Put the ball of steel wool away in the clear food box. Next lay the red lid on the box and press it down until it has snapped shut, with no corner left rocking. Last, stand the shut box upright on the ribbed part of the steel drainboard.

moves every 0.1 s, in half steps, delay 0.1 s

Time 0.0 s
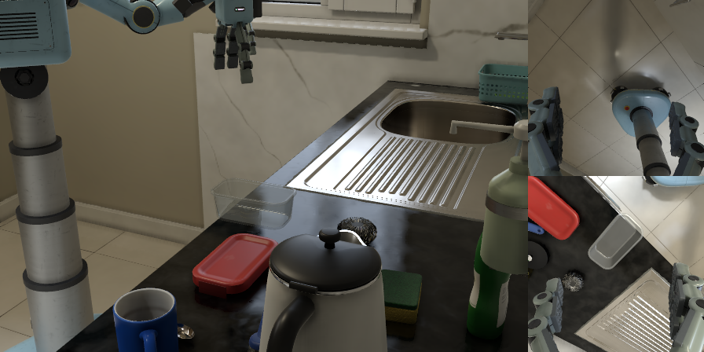C522 R487569539500600500467500594104e426489493 L488595728500600501533501406104e417564702

hold
R503500499
R512502496502500494500
R530506491506500490500
R548512483511502483500 L498498499
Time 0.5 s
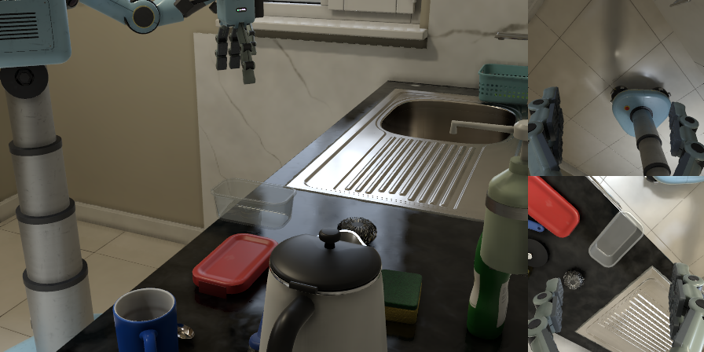C522 R491570538504600503467499594104e426491492 L488595728500600500533501406104e417564702

R567520474514502476500
R583526467515504469500
R591534458516504466500
R596544451515506465500e486612481
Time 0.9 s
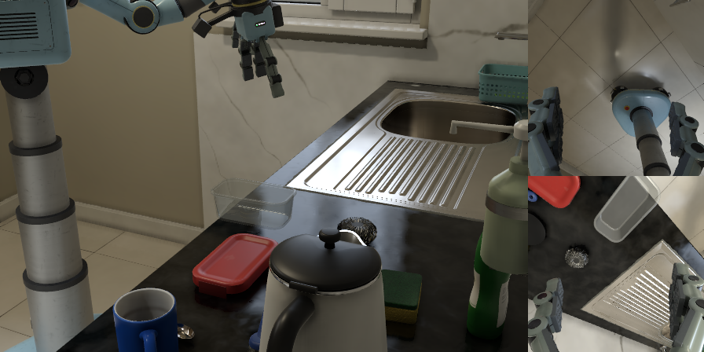C522 R508576530525596514468494595104e423509487 L488595728500600500533500406104e417564702

R593558448513508464500e488618493
R586568443508510464500e491620501
R578578448507510466500
R564590451503510471500
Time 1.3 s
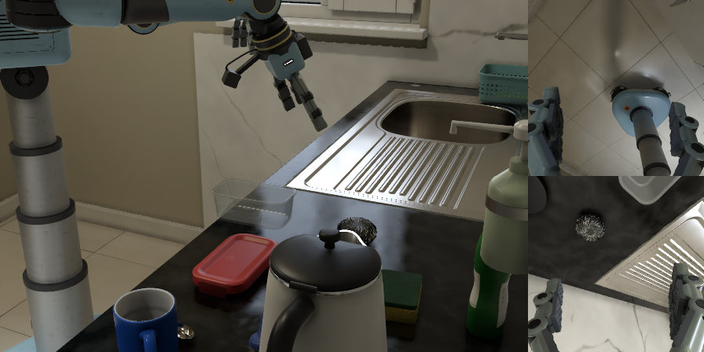C522 R525591519547586518473494596104e421534487 L488595728500600501533501406104e417564702

R551596460499510476500
R537596474498510480500
R526590485498508484500
R516578493496504490500
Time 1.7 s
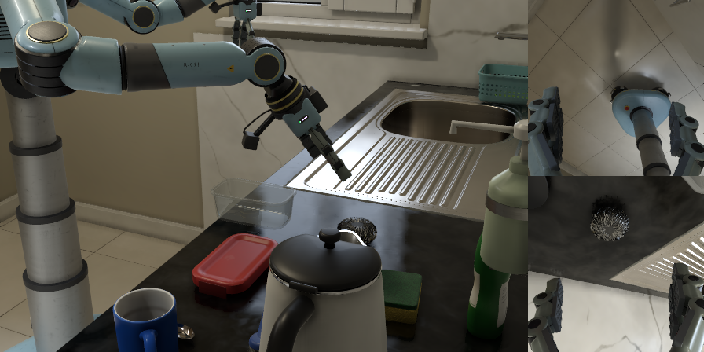C522 R532607514557581515478498597104e420555494 L488595728500600501533501406104e417564702

R509562499496504494500
R506542502498502495500
R502520501
hold
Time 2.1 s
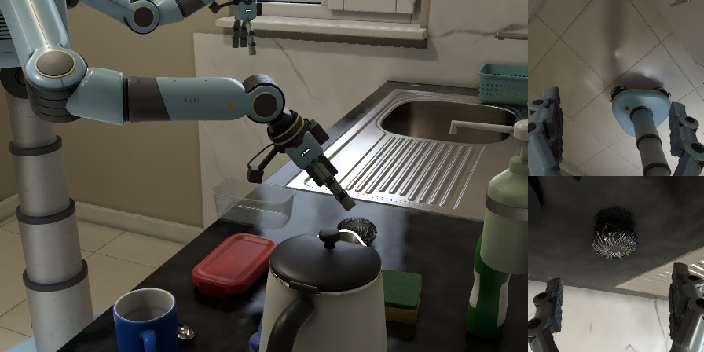C522 R533617514560579513479500598104e420563499 L488595728500600501533501406104e417564702

hold
hold
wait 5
R510516502500500500488
R520536504
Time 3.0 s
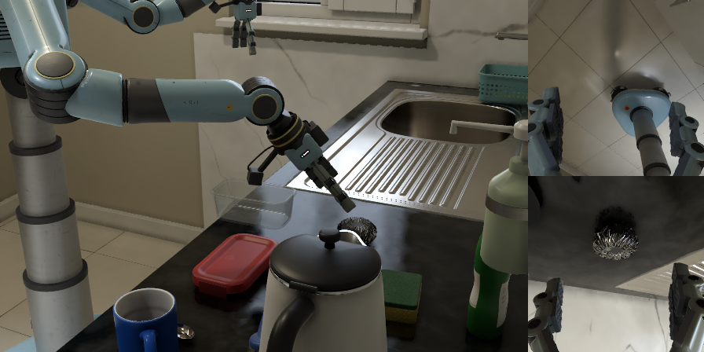C522 R534618514560579513479500598104e420565500 L488595728500600501533501406104e417564702

R530558510
R533564509
R528558510
R521546507497502501500
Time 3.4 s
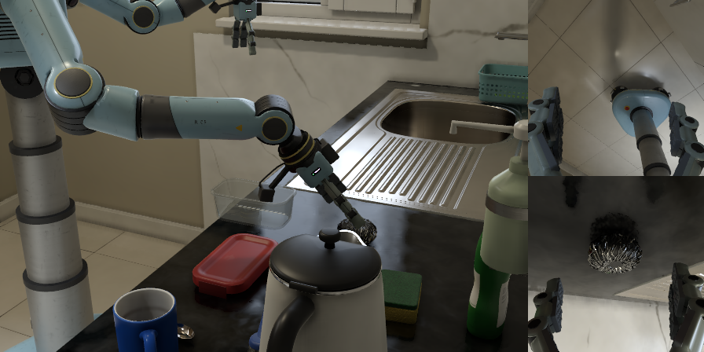C522 R540629515560579514479500598098e427574512 L488595728500600501533501406104e417564702

R517536505
R513530505
R507518503
R502506501
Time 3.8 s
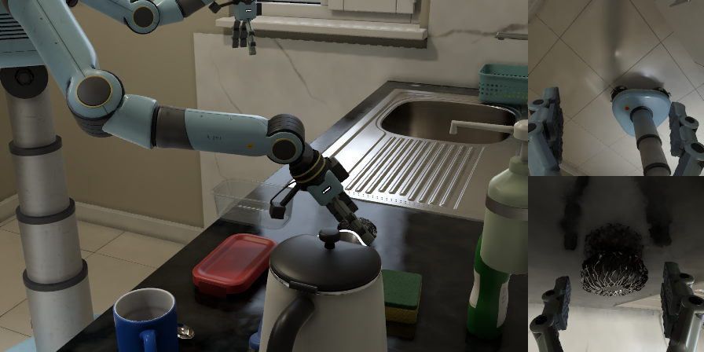C522 R543636516560579512479500598092e431576518 L488595728500600501533501406104e417564702

hold
R498500499500500500460
R500500500500500500460
R500498500500500500460
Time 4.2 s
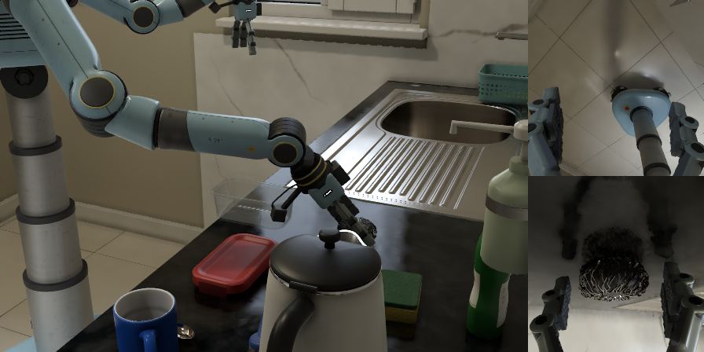C522 R543636516560579512479500598084e431576518 L488595728500600501533501406104e417564702

R500498500500500500460
R499502497500500500466
hold
hold
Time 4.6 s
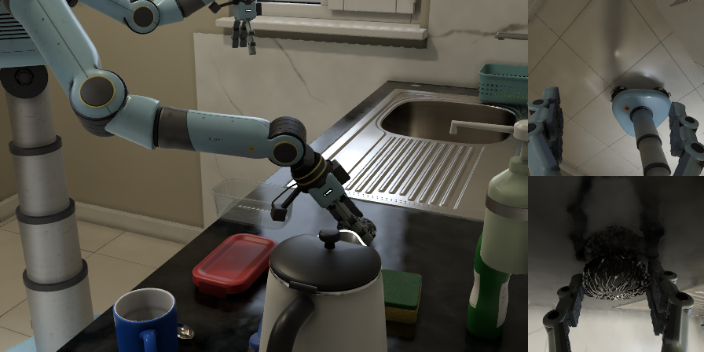C522 R543636517560579513479499598063e431576518 L488595728500600501533500406104e417564702

hold
R502502496
hold
hold
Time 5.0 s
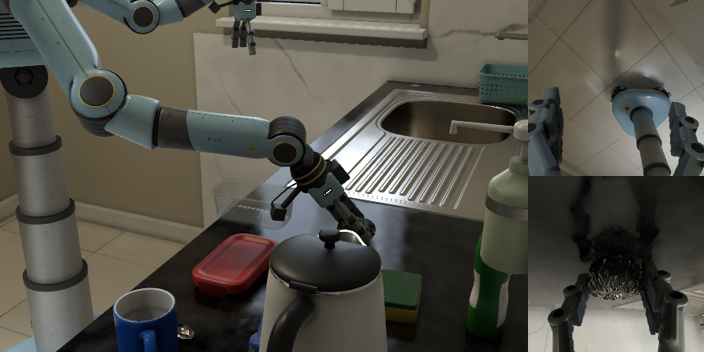C522 R543636516560579513479499598052e431576518 L488595728500600500533500406104e417564702

R499480497497492503500
R496456498497482507500
R491432505495472511500
R479426513494466515500
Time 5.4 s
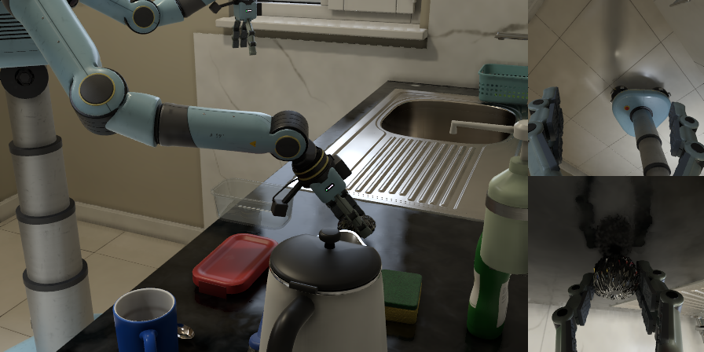C522 R542629516554582518469500595044e433572515 L488595728500600501533501406104e417564702

R464434520494462515500
R448448526493462517492
R430466534491462516500
R419476540491462516500
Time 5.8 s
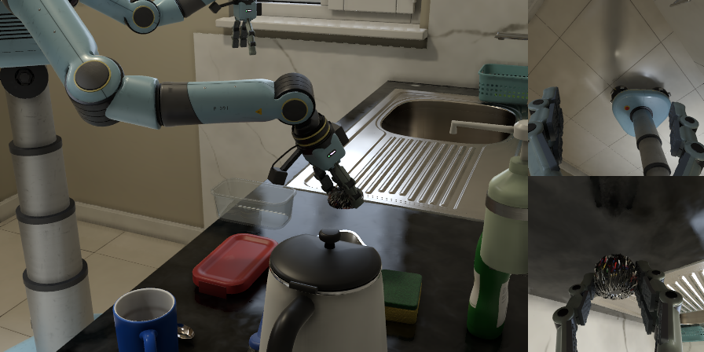C522 R535618521541588524448501585043e430567508 L488595728500600501533501406104e417564702

R411484543492462514500
R408486544490460513504
R407488546488460514500
R407488546488462514500
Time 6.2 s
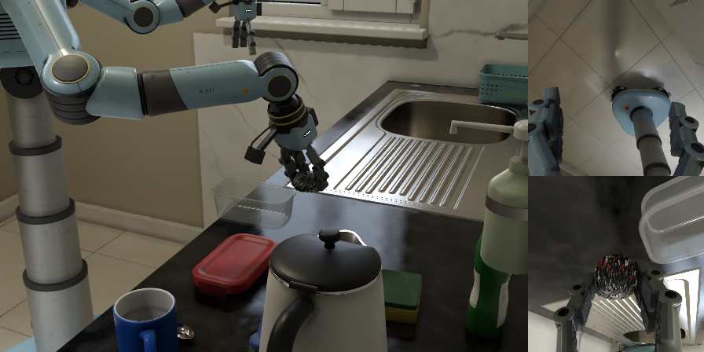C522 R517615530526593526427501569042e423564500 L488595728500600500533501406104e417564702

R408486544488462512500
R411488543487464510500
R427490535490470509500
R446492525492476508500
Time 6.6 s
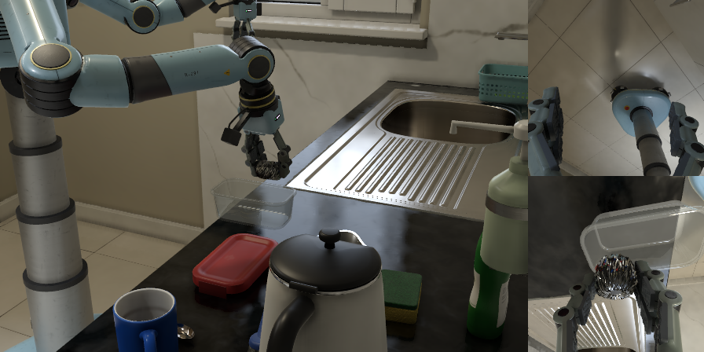C522 R499613539514597522412501548042e418559495 L488595728500600501533501406104e417564702

R471494514496486505500
R487498505
hold
hold
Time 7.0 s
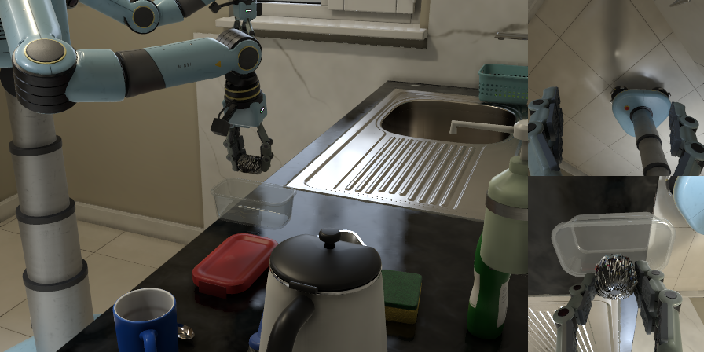C522 R494613541509597520409500541042e417558494 L488595728500600501533501406104e417564702

R501522498
R503544499
R501562498
R501566498
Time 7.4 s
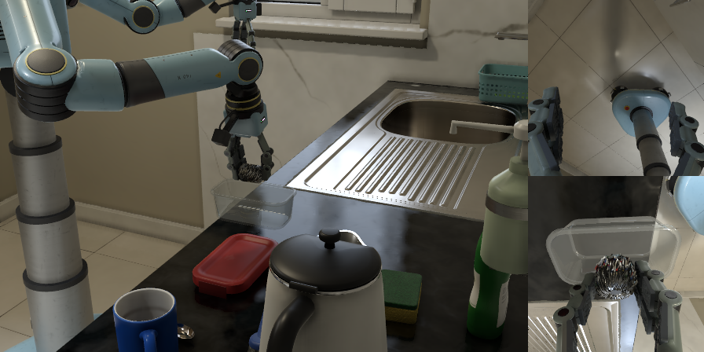C522 R495622541509597521409500541042e416564498 L488595728500600501533501406104e417564702

R498564499
R497556501
R497544501
R500532500500500500538
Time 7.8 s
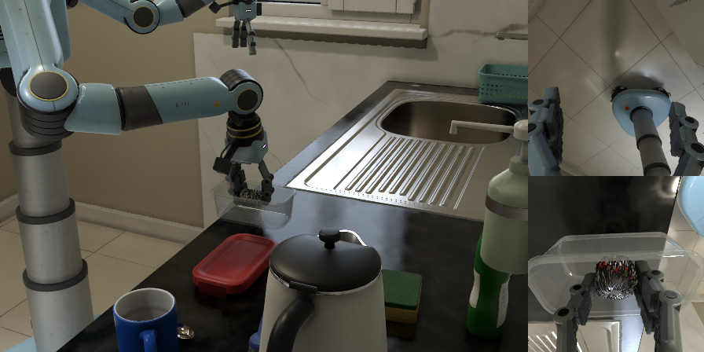C522 R494633541509597521409500541042e414573503 L488595728500600501533501406104e417564702

R500516500
hold
hold
hold
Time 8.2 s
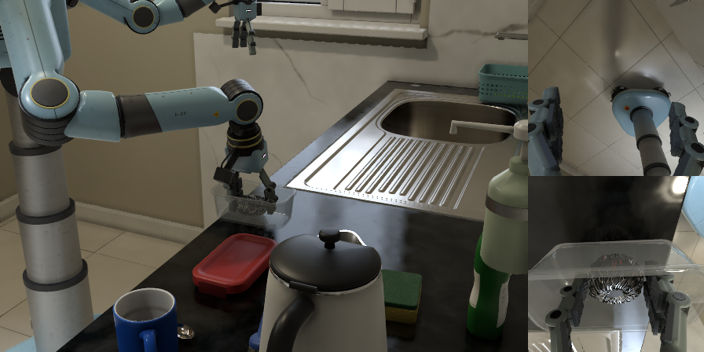C522 R495635541509597521409500541075e414574504 L488595728500600501533501406104e417564702

hold
hold
hold
hold
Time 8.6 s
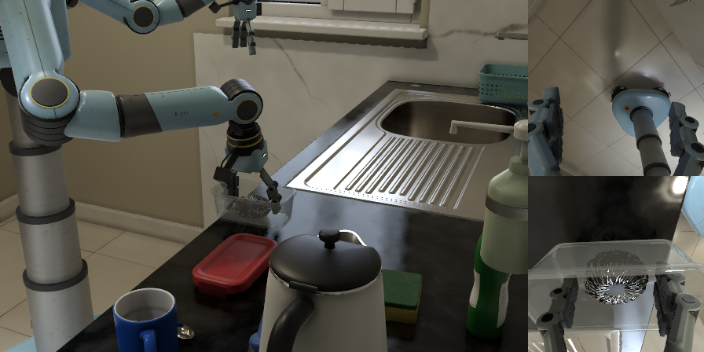C522 R495634541509597521409500541080e414574504 L488595728500600501533501406104e417564702

R500470500
R500440496
R498418480497500501500
R493418460492498503524
R489438437481498509500
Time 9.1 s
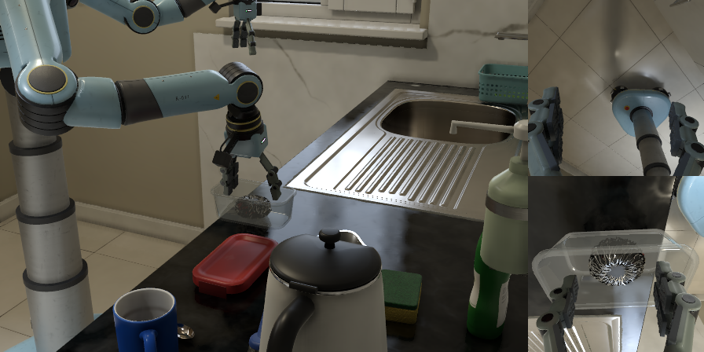C522 R494620537508598518409500541081e416562496 L488595728500600500533500406104e417564702

R486468419470498516500
R487494401465498518500
R482506391462496519500
R480510386462496519500
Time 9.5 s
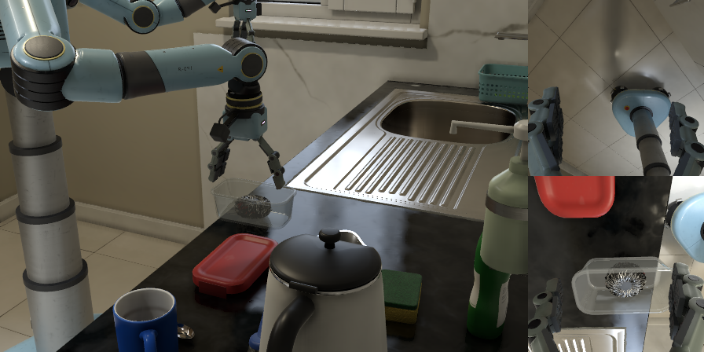C522 R492617521499600499408499539104e418556493 L488595728500600500533500406104e417564702

R480508386462496519500
R480508386462496519500
R480508392465498518500
R483508411470498516500
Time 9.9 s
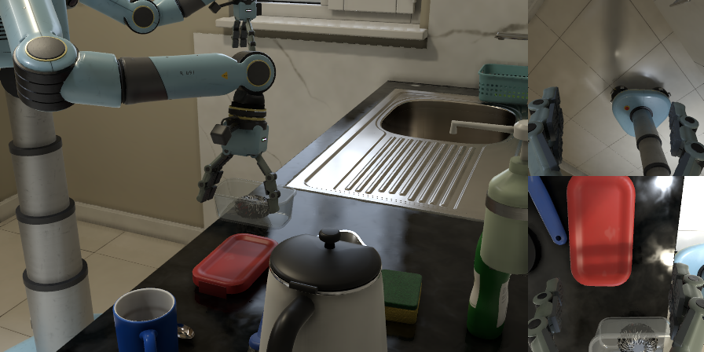C522 R487619495485595471407497537104e418558494 L488595728500600500533500406104e417564702

R487506436476498512500
R492502466
R496502488
R497500497497500501500
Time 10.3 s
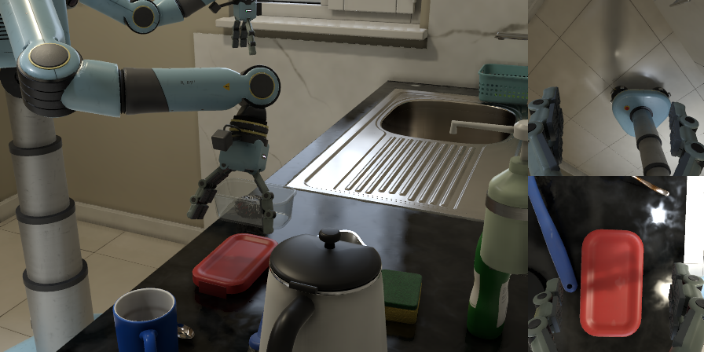C522 R486619487481590461407496537104e419560496 L488595728500600501533501406104e417564702

hold
hold
hold
hold
R504524502500498500500
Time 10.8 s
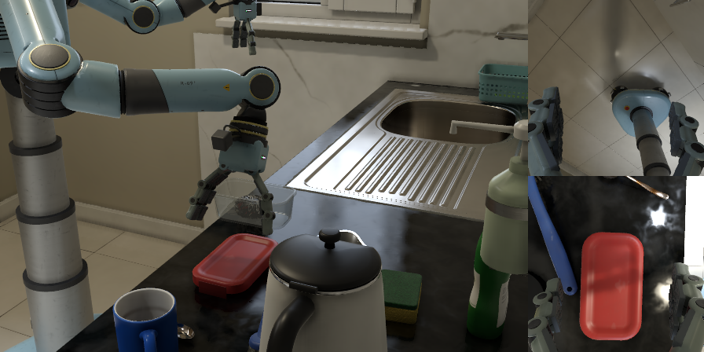C522 R486619487480590461407495537104e419560496 L488595728500600501533501406104e417564702

R507548503
R507560505500498500500
R507554503
R504548502
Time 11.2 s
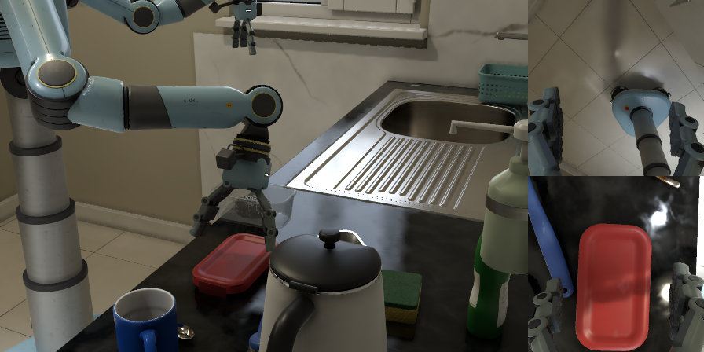C522 R487630487480590461407495536104e420569502 L488595728500600501533501406104e417564702

R500538500500498500500
R500522500
R499508502
R500500500
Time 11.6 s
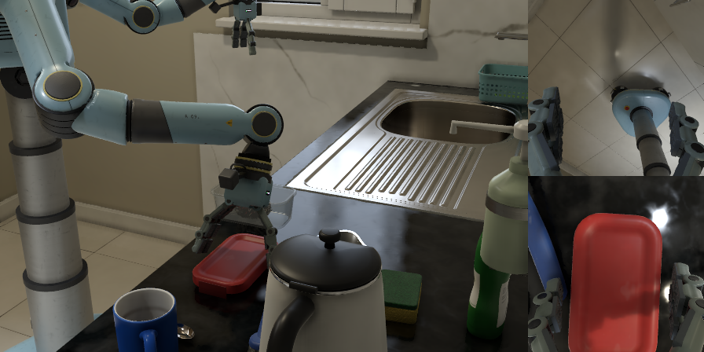C522 R487635487481590461406495535104e420572505 L488595728500600501533501406104e417564702

R498500499499500497474
hold
R500498500500500500500
hold
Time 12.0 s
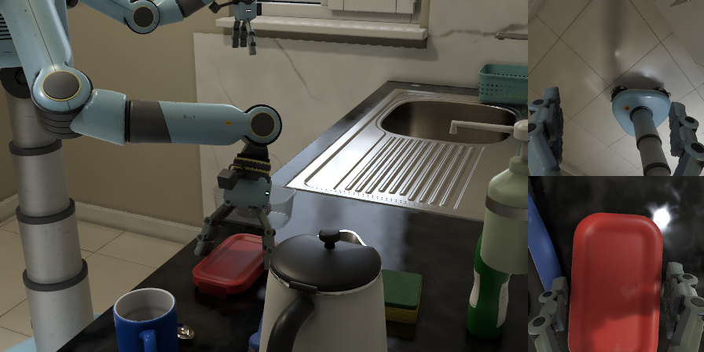C522 R487635487481590460406496535092e419572505 L488595728500600501533501406104e417564702

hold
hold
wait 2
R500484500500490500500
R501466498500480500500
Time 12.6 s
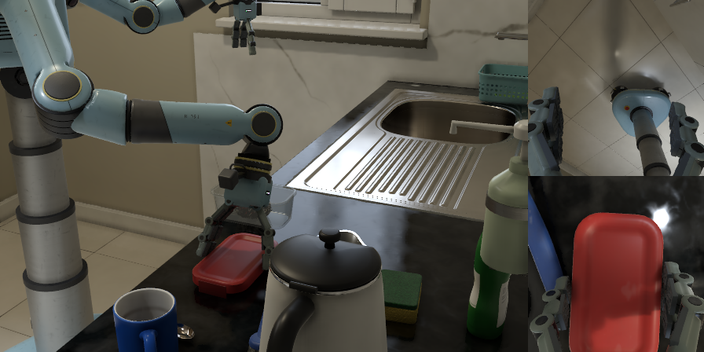C522 R487635487481590461406495535091e419571504 L488595728500600501533501406104e417564702

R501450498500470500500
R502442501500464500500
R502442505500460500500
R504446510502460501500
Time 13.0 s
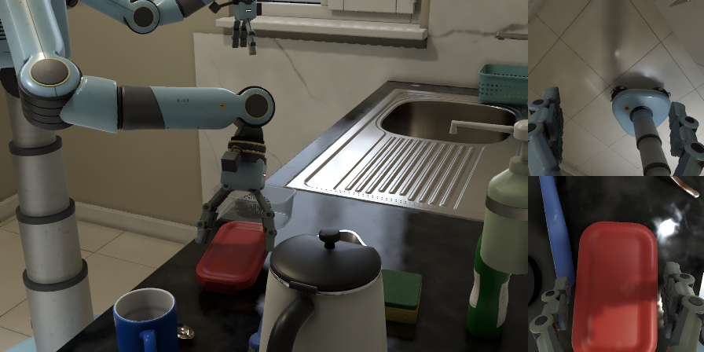C522 R488625487491590456401496512093e415561495 L488595728500600500533501406104e417564702

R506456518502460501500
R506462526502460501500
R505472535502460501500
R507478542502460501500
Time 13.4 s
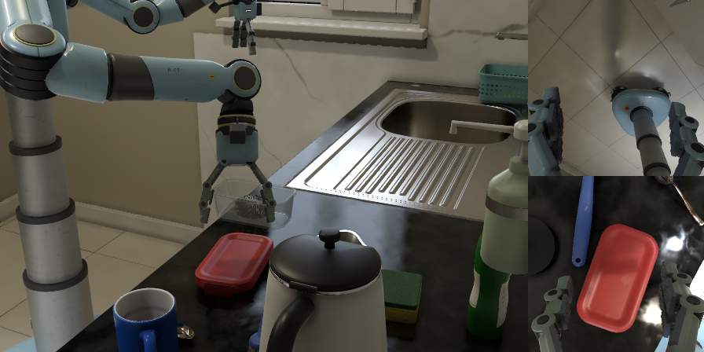C522 R489616492503590456401496484079e415547488 L488595728500600501533501406104e417564702

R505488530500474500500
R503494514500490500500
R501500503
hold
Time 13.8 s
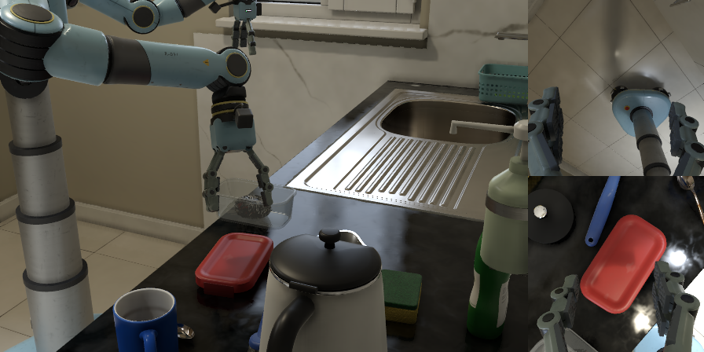C522 R490614497510590457405495469078e415545487 L488595728500600501533501406104e417564702

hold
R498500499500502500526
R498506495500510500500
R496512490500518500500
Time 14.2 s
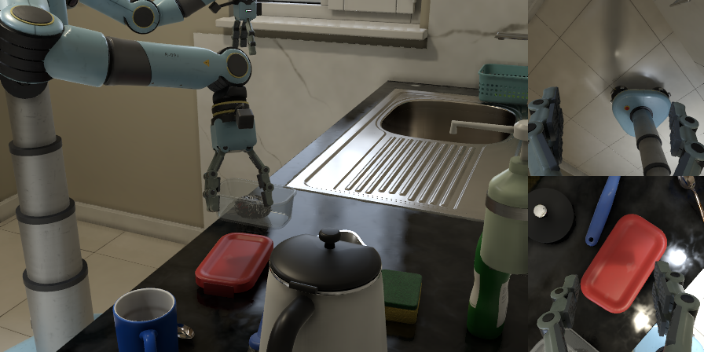C522 R490615496509590457404495471084e415546488 L488595728500600501533501406104e417564702

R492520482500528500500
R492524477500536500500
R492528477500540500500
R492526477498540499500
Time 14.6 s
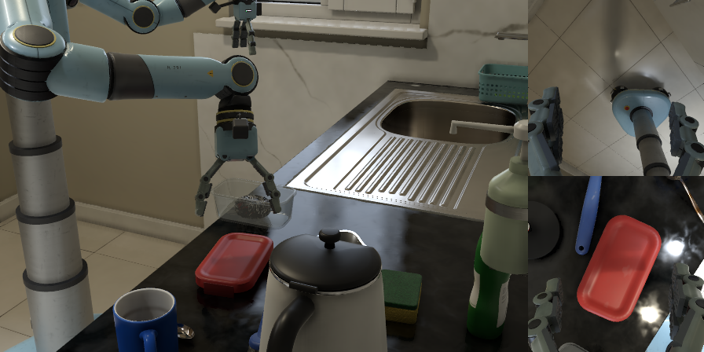C522 R489619493500590457401495491104e415556492 L488595728500600501533501406104e417564702

R491526479498538499500
R492526482500536500500
R495540487500524500500
R497552492498512499500
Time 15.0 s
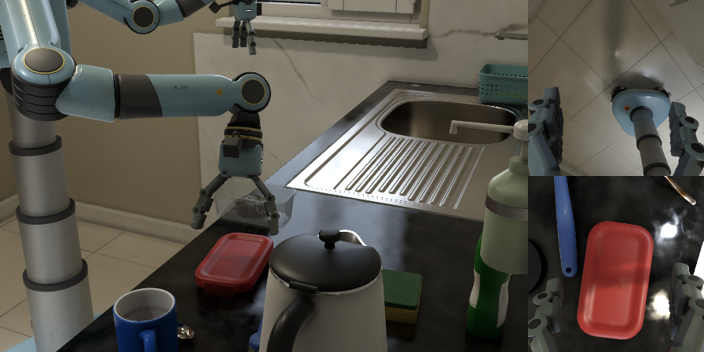C522 R487624488488590458402495517104e417564498 L488595728500600501533501406104e417564702

R497554497
R498542499
R498524499
hold
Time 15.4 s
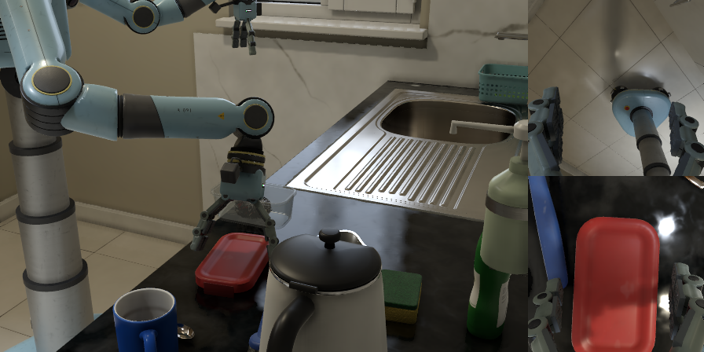C522 R487634488487590458402496520104e416570502 L488595728500600501533501406104e417564702

hold
R500500500500500500474
hold
hold
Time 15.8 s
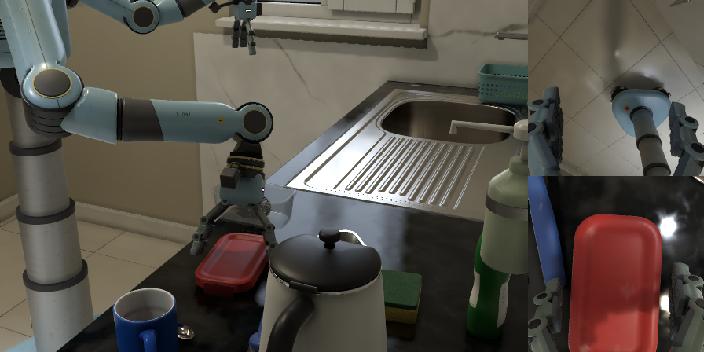C522 R487635488487590458402496520095e416571502 L488595728500600501533501406104e417564702

hold
hold
hold
hold
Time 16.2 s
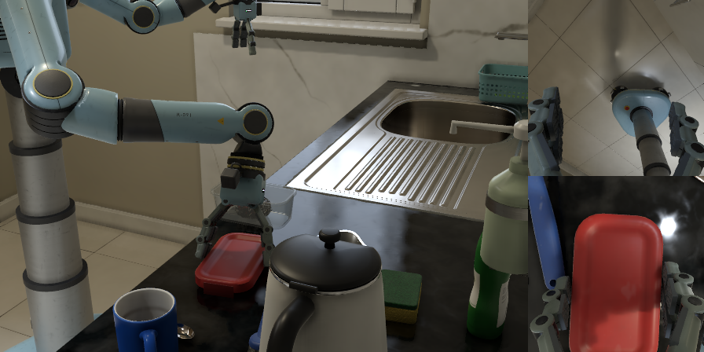C522 R487635488487590458402496520091e416571502 L488595728500600501533501406104e417564702

hold
R500482500500490500500
R501462498500480500500
R503444499500470500500
R502438501502464501500
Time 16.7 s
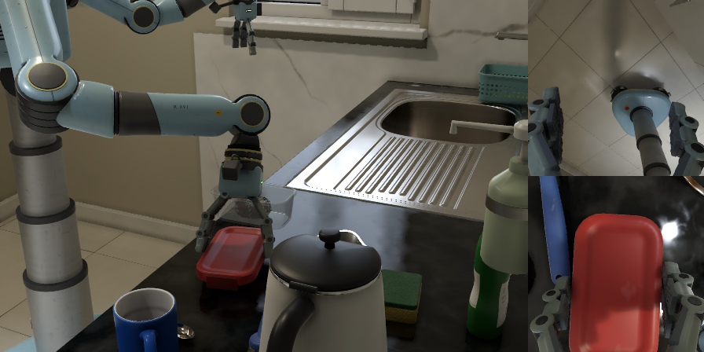C522 R487629487493590456400496508091e414564497 L488595728500600500533501406104e417564702

R503438508502460501500
R505444515502460501500
R507454525500460500500
R508462534500460500500
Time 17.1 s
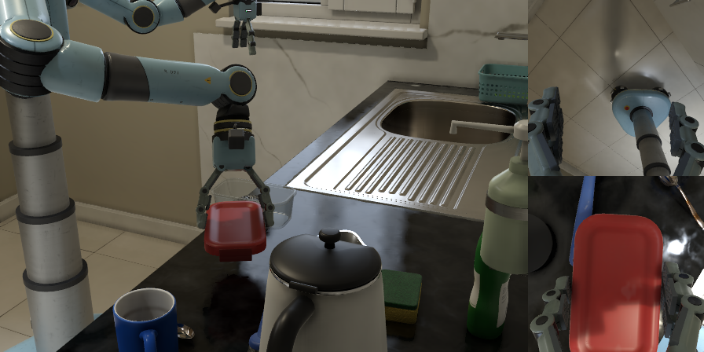C522 R488618490505590456402496479091e414545487 L488595728500600501533501406104e417564702

R510474545502460501500
R510482554502460501500
R512490561502460501500
R511496567502460501500
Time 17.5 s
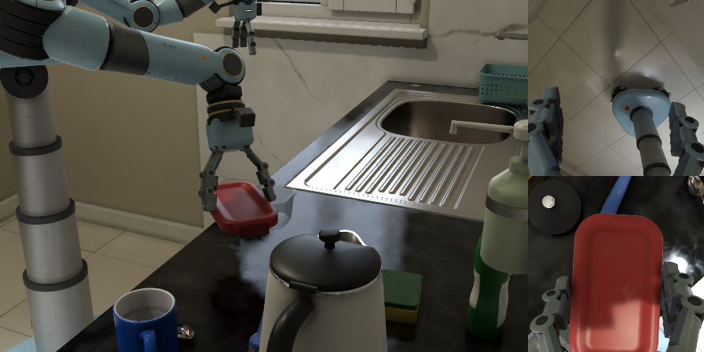C522 R491614503518590460414495449091e416537485 L488595728500600501533501406104e417564702

R510502569500460500500
R510502571500460500500
R511502572501460498500
R511502572501462498500
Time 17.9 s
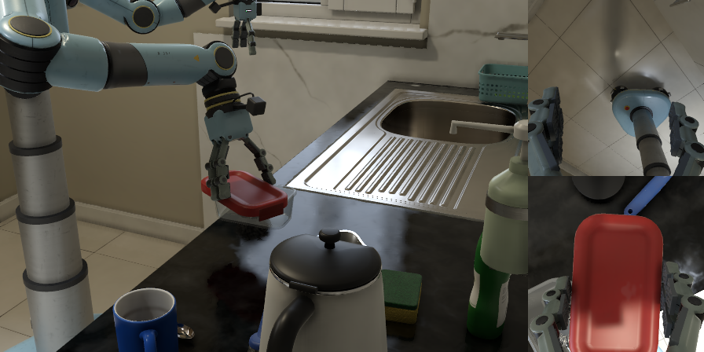C522 R493614517529590467432495427091e412552489 L488595728500600501533501406104e417564702

R511502572500462500500
R511500572502460501500
R510502571502460501500
R509502568501462498500
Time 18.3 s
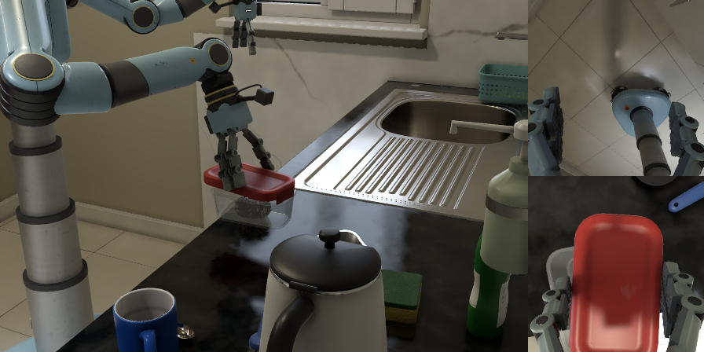C522 R495614530536590475452495413091e411566497 L488595728500600501533501406104e417564702

R507502557501468498500
R505500541500478500500
R502500522500488500500
R501498507
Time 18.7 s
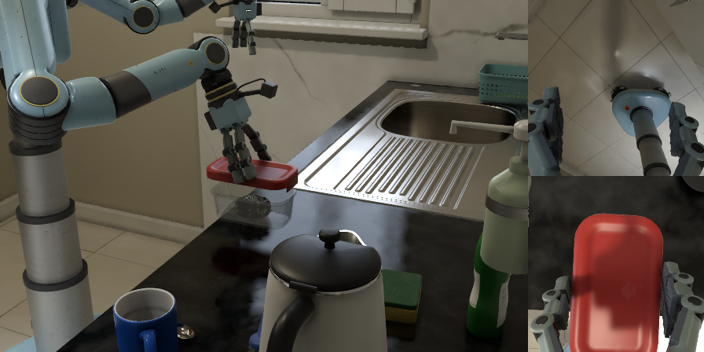C522 R497614539540590482468495406091e410574503 L488595728500600501533501406104e417564702

hold
hold
R490508494506500490500
R482518491512500481500
R483524493511500485500
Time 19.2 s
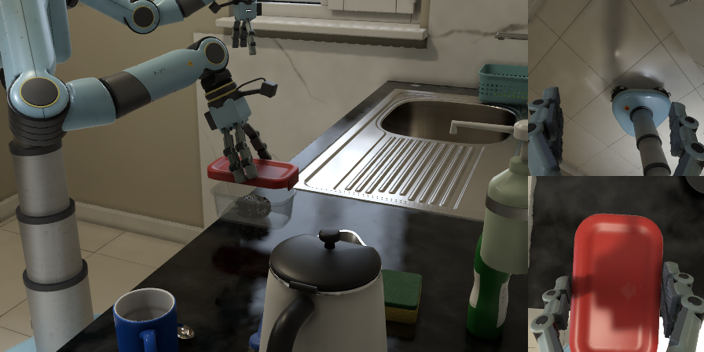C522 R495616538546588485467501406091e407567496 L488595728500600500533500406104e417564702

R494524498
R509518499
R517510496499500502500
R513510495503500508500
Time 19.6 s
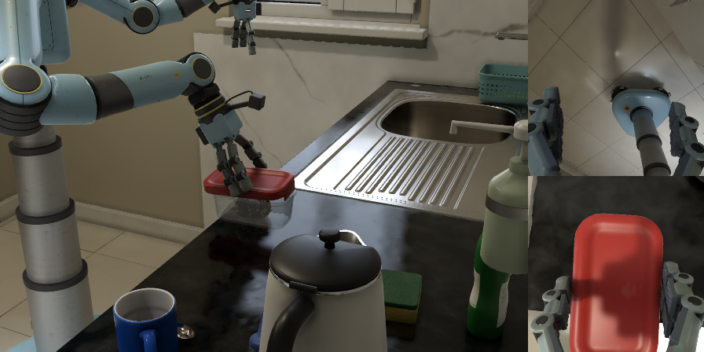C522 R496620538548587487467504406091e405569497 L488595728500600501533501406104e417564702

R505516498505500513500
R505514509
R507506516500500504500
R505504513492500503500
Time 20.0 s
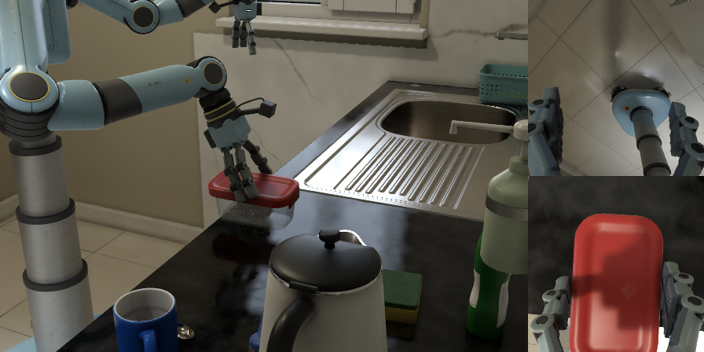C522 R498622538542590489467504406091e407573501 L488595728500600501533501406104e417564702

R501508507484500507500
R498512504487500505500
R499514502
hold
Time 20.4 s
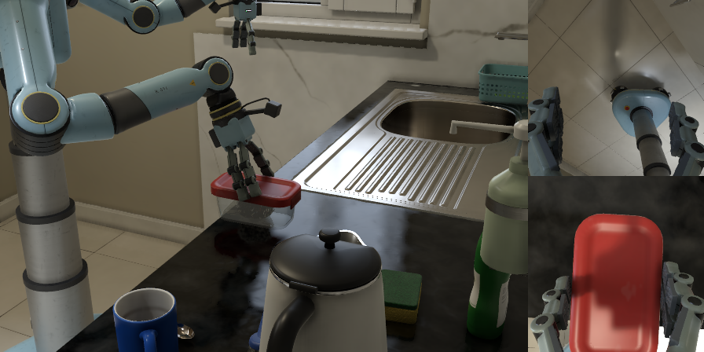C522 R498624539539590482467496406091e407582509 L488595728500600501533501406104e417564702

R498506499
hold
hold
R500512500
R501520498
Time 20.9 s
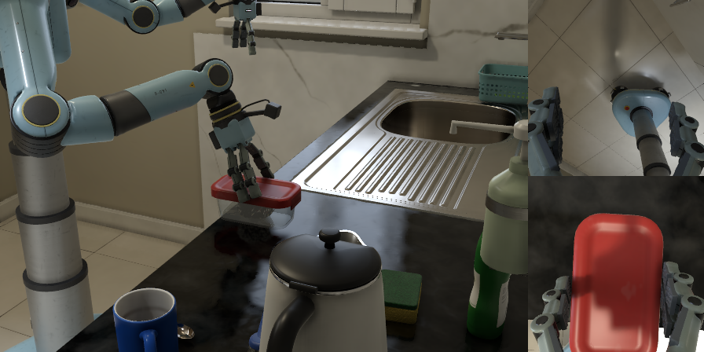C522 R498625539540590482467496406091e407582510 L488595728500600501533500406104e417564702

R503528497
R503532497
R503534497
hold
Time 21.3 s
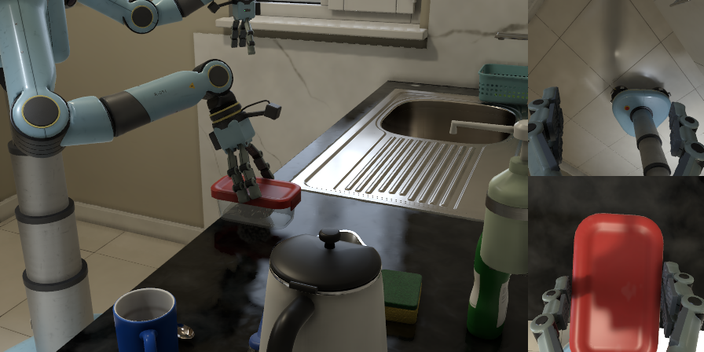C522 R498625539539590481467494406092e407583511 L487595728500600500533500406104e417564702

hold
R503528497
R501514498
R498496499
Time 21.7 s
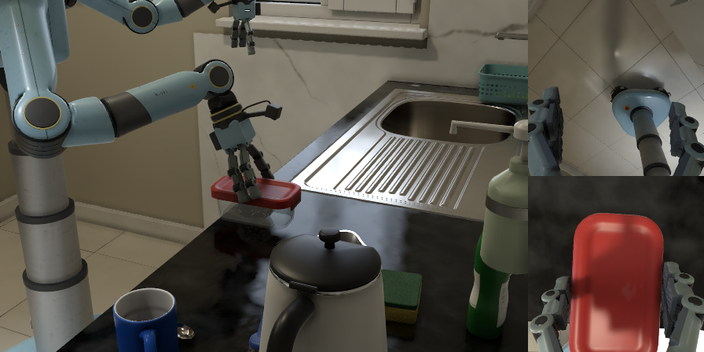C522 R498625539539590481467494406092e407583511 L487595728500600500533500406104e417564702

R500482500
R499466502
R497456501
R498460499
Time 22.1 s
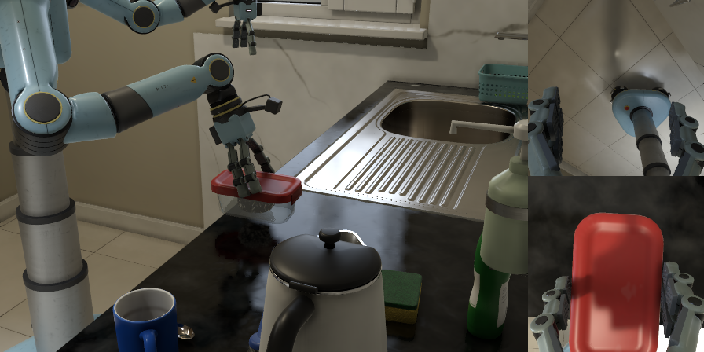C522 R498620539539590482467496406091e409579507 L488595728500600501533501406104e417564702

R501474498
R500490500
hold
hold
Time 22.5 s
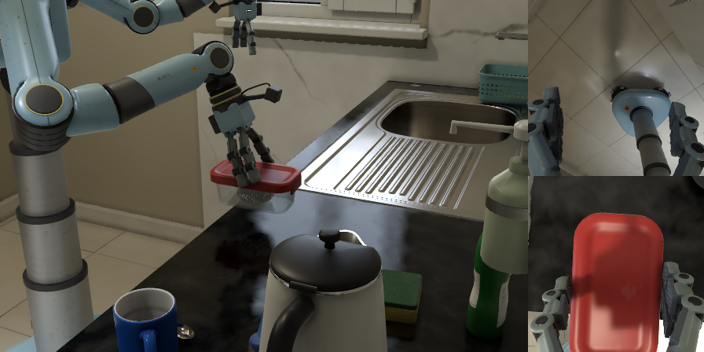C522 R498617539539590482467496406091e410577506 L488595728500600501533501406104e417564702

R514476508
R531456519500498500500
R556442536500496500500
R575444548497494501500
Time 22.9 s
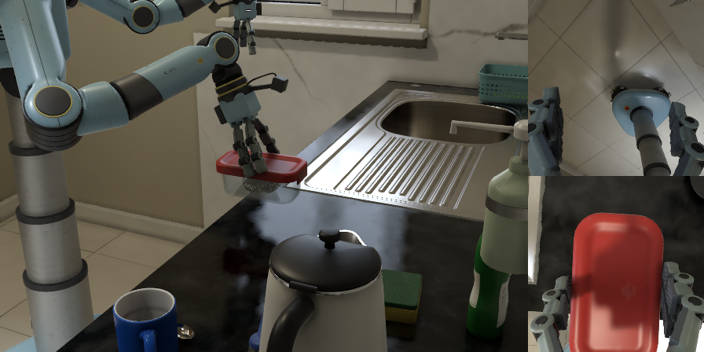C522 R506608544539590483469496405091e417580512 L488595728500600501533501406104e417564702

R586444555498494499500
R588446558498494499500
R589446556
R589444556500496500500
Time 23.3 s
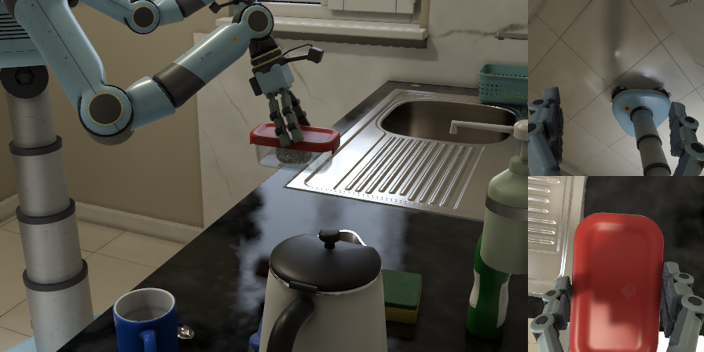C522 R522599553539591483472494404091e435584536 L488595728500600501533501406104e417564702

R589444556499494497500
R587446556499494497500
R587446556499494497500
R589444556
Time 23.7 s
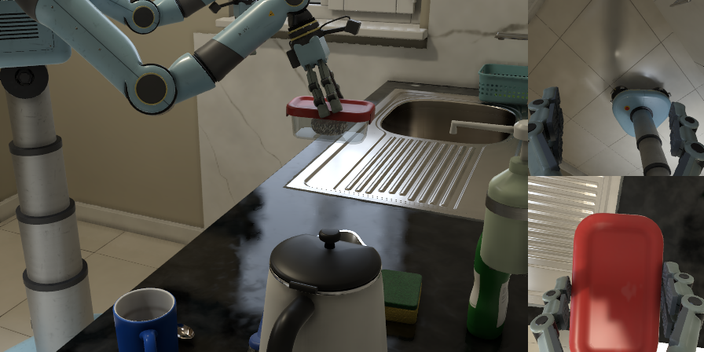C522 R543587566540591485476494403091e451576556 L488595728500600501533501406104e417564702

R589444556499496497500
R587446556498494499500
R588446554499494497500
R585446550499494497500
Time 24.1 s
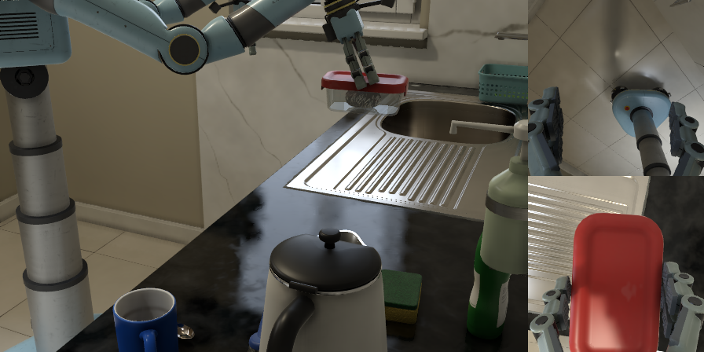C522 R561576577540591485479493402091e464557570 L488595728500600501533501406104e417564702

R569454542
R550466531
R525482517
R508492506501498498500
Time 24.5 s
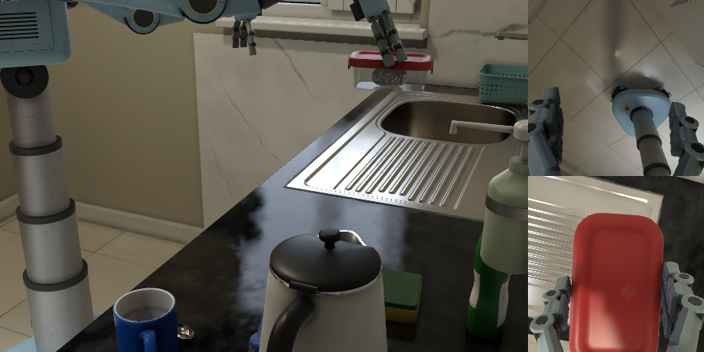C522 R570570582540590486481493402091e471537577 L488595728500600501533501406104e417564702

hold
hold
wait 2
R498502499 L498502499
R498510499e500512500 L498510499e500512500
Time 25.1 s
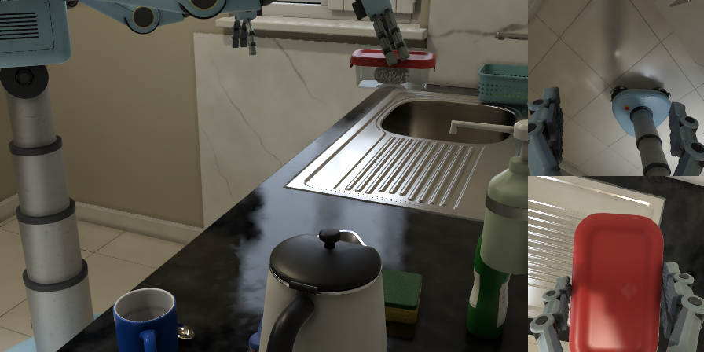C522 R570571582541590486481493402091e470537577 L488595728500600501533501406104e417564702

R498522499e500526500 L498522499e500524500
R498536499e502540501 L500536500e502538501
R500544500e502548501 L500544500e502546501
R500554500e500554500 L500554500e500552500
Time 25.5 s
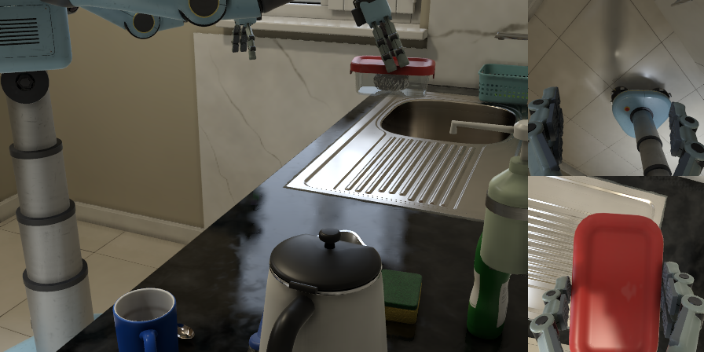C522 R570576582541590486481493402091e471545577 L488601728500600501533501406104e417571702

R500554500e500556500 L500556500e498552499
R498550499e500554500 L498554499e500550500
R498544499e502550501 L498550499499500502500e500546500
R498538499e502546501 L498546499e502544501
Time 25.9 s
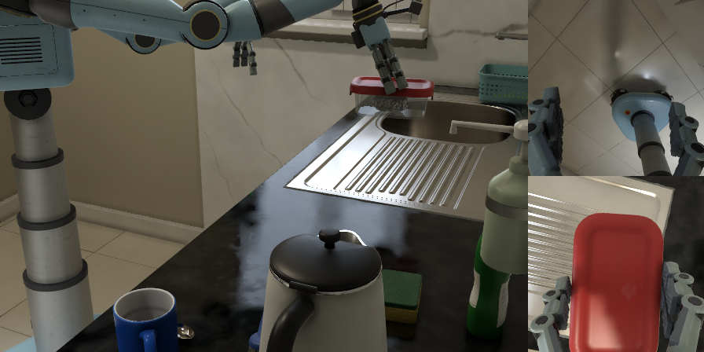C522 R571589582541590486481493402091e471556577 L488614728499600500533501406104e417582702

R497538501e502546501 L498548499e502546501
R497538501e502546501 L498548499e500546500
R498538499e502544501 L498548499499500502500e502544501
R500536500e504544502 L497544501e502544501
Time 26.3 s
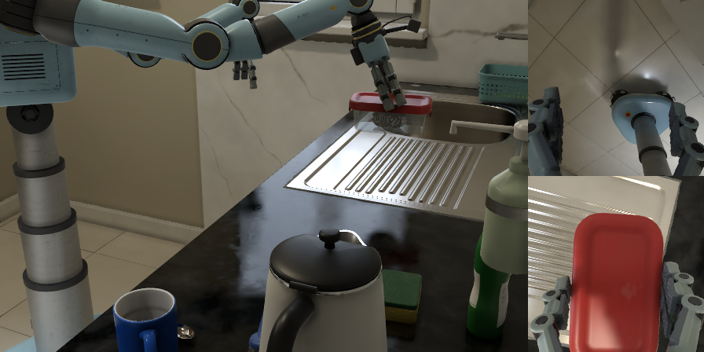C522 R570597582541590486481493402091e471565577 L488624728499600500533501406104e417591702

R498538499e504548502 L497548501499500502500e502546501
R498540499e502548501 L498550499499500502500e502548501
R498540499e502548501 L498552499e502548501
R500540500e504548502 L498552499499500502500e502548501
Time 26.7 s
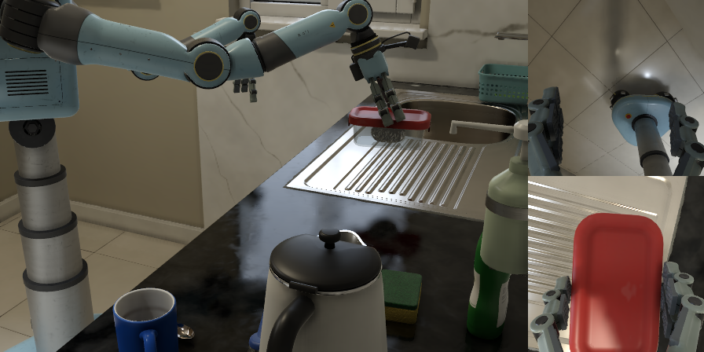C522 R570604582541590486481493402091e472575577 L488633728497600499533500406104e417600702

R498538499e504550502 L496552498e502550501
R498538499e504550502 L496552498499500502500e502550501
R498536499e504550502 L498552499499500502500e502548501
R498532499e504548502 L498548499e504546502
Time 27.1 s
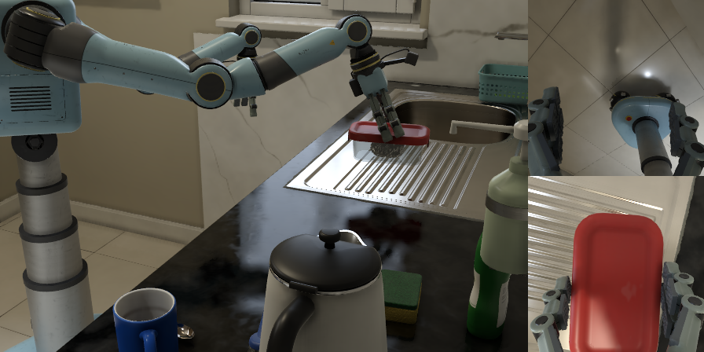C522 R570614582541590486481493402091e472586577 L487645728496600499533500406104e418610703

R500522500e506540502 L498534499499500502500e504540502
L498516499e504524502
hold
hold
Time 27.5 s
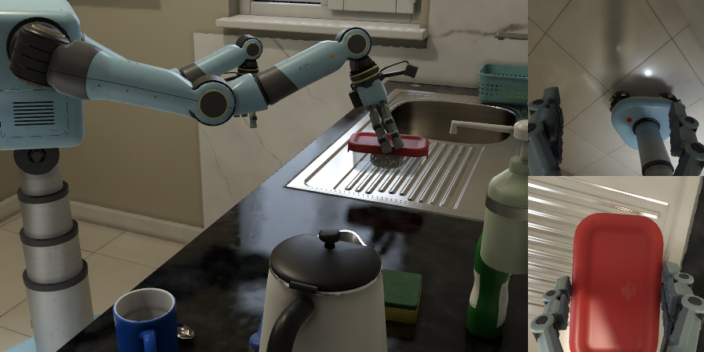C522 R571617582541590486481493402091e473591577 L487650728495600499533500406104e418616703

hold
hold
R497500501
hold
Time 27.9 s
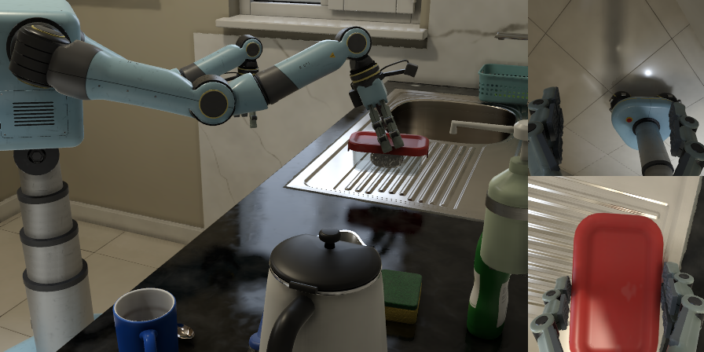C522 R571617582541590486481493402091e473591577 L487650728495600499533500406104e418616703

R502504501
R513520505
R522534509
R522540509
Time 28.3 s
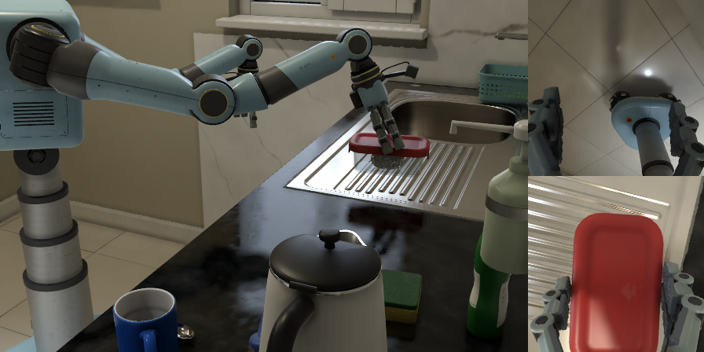C522 R573621583541590486481493402091e474588578 L487650727495600499533500406104e418616703

R515534506
R506530502
R502520501
R498512499
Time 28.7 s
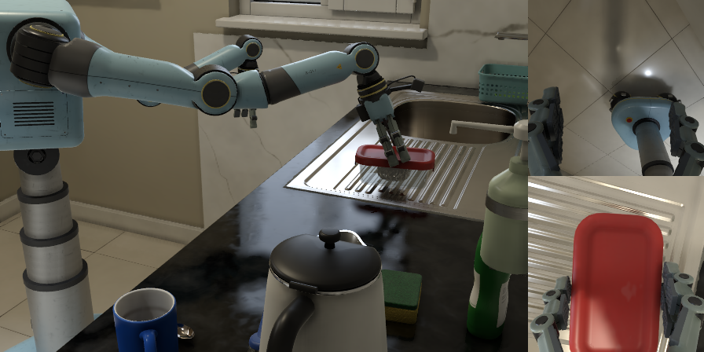C522 R575626584541590486481494402091e474586578 L487650727495600499533500406104e418616703

hold
hold
R498510499500500500513
hold
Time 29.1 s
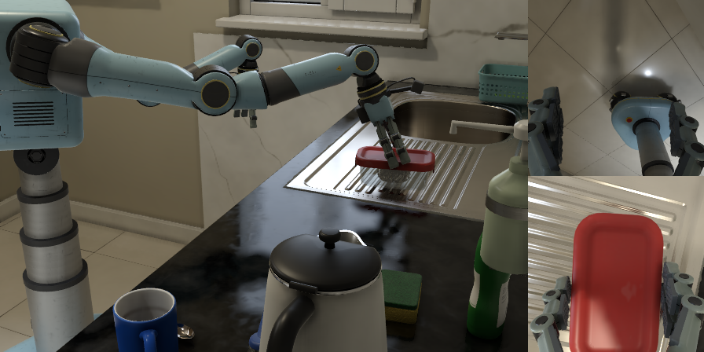C522 R575626584541590486481494402091e474586578 L487650727495600499533500406104e418616703

hold
hold
R498490499
R500474500
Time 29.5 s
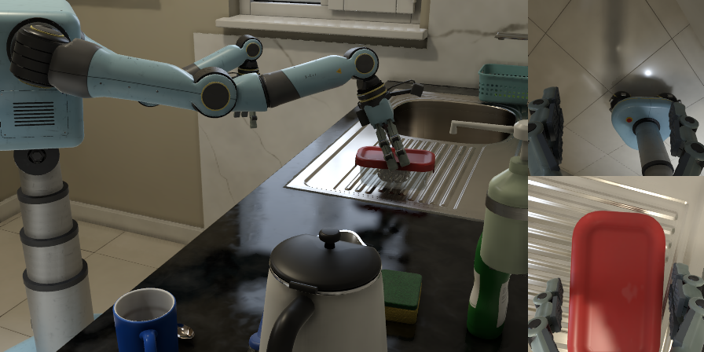C522 R575627584541590486481494402104e474587578 L487650728495600499533500406104e418616703

R497450501
R490428502
R478420506
R464424509
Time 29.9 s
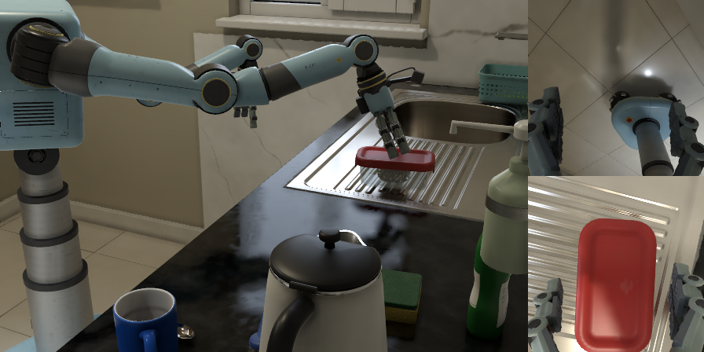C522 R574616584541590486481494402104e474585579 L487650728495600499533500406104e418616703

R457438510
R461454510
R474472506
R486486503499502502500
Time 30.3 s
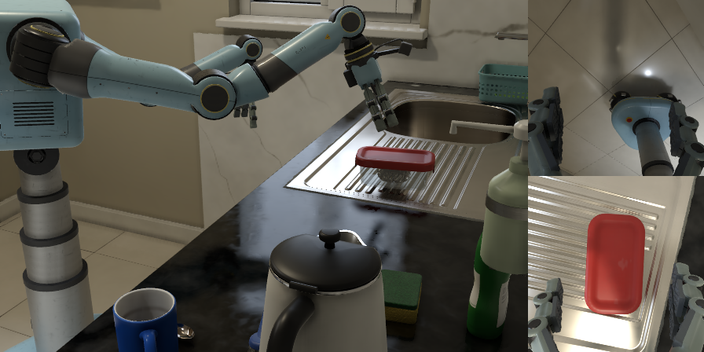C522 R566605586542590486481494402104e473589579 L487650727495600499533500406104e418616703

hold
hold
hold
hold
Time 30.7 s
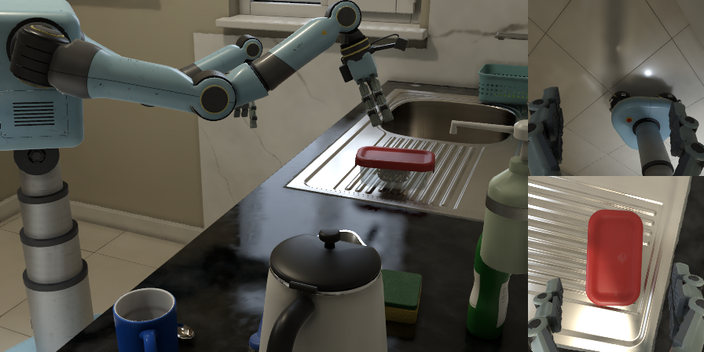C522 R566604586541590486481493402104e473589580 L487650727495600499533500406104e418616703

hold
hold
hold
hold
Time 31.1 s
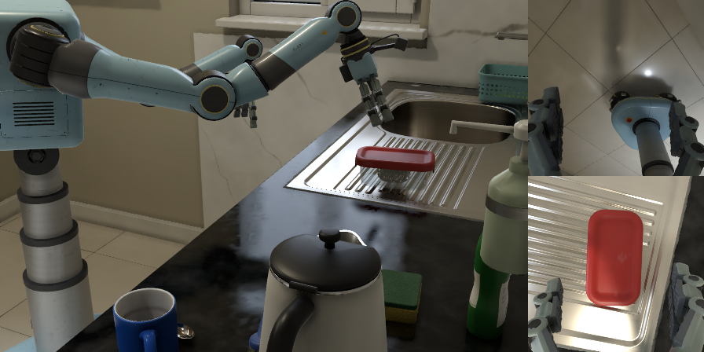C522 R566604586541590486481493402104e473589580 L487650727495600499533500406104e418616703

hold
hold
hold
hold
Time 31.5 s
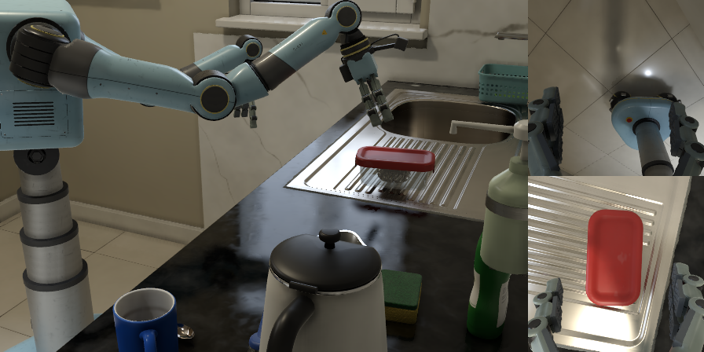C522 R566604586541590486481493402104e473589580 L487650727495600499533500406104e418616703

done
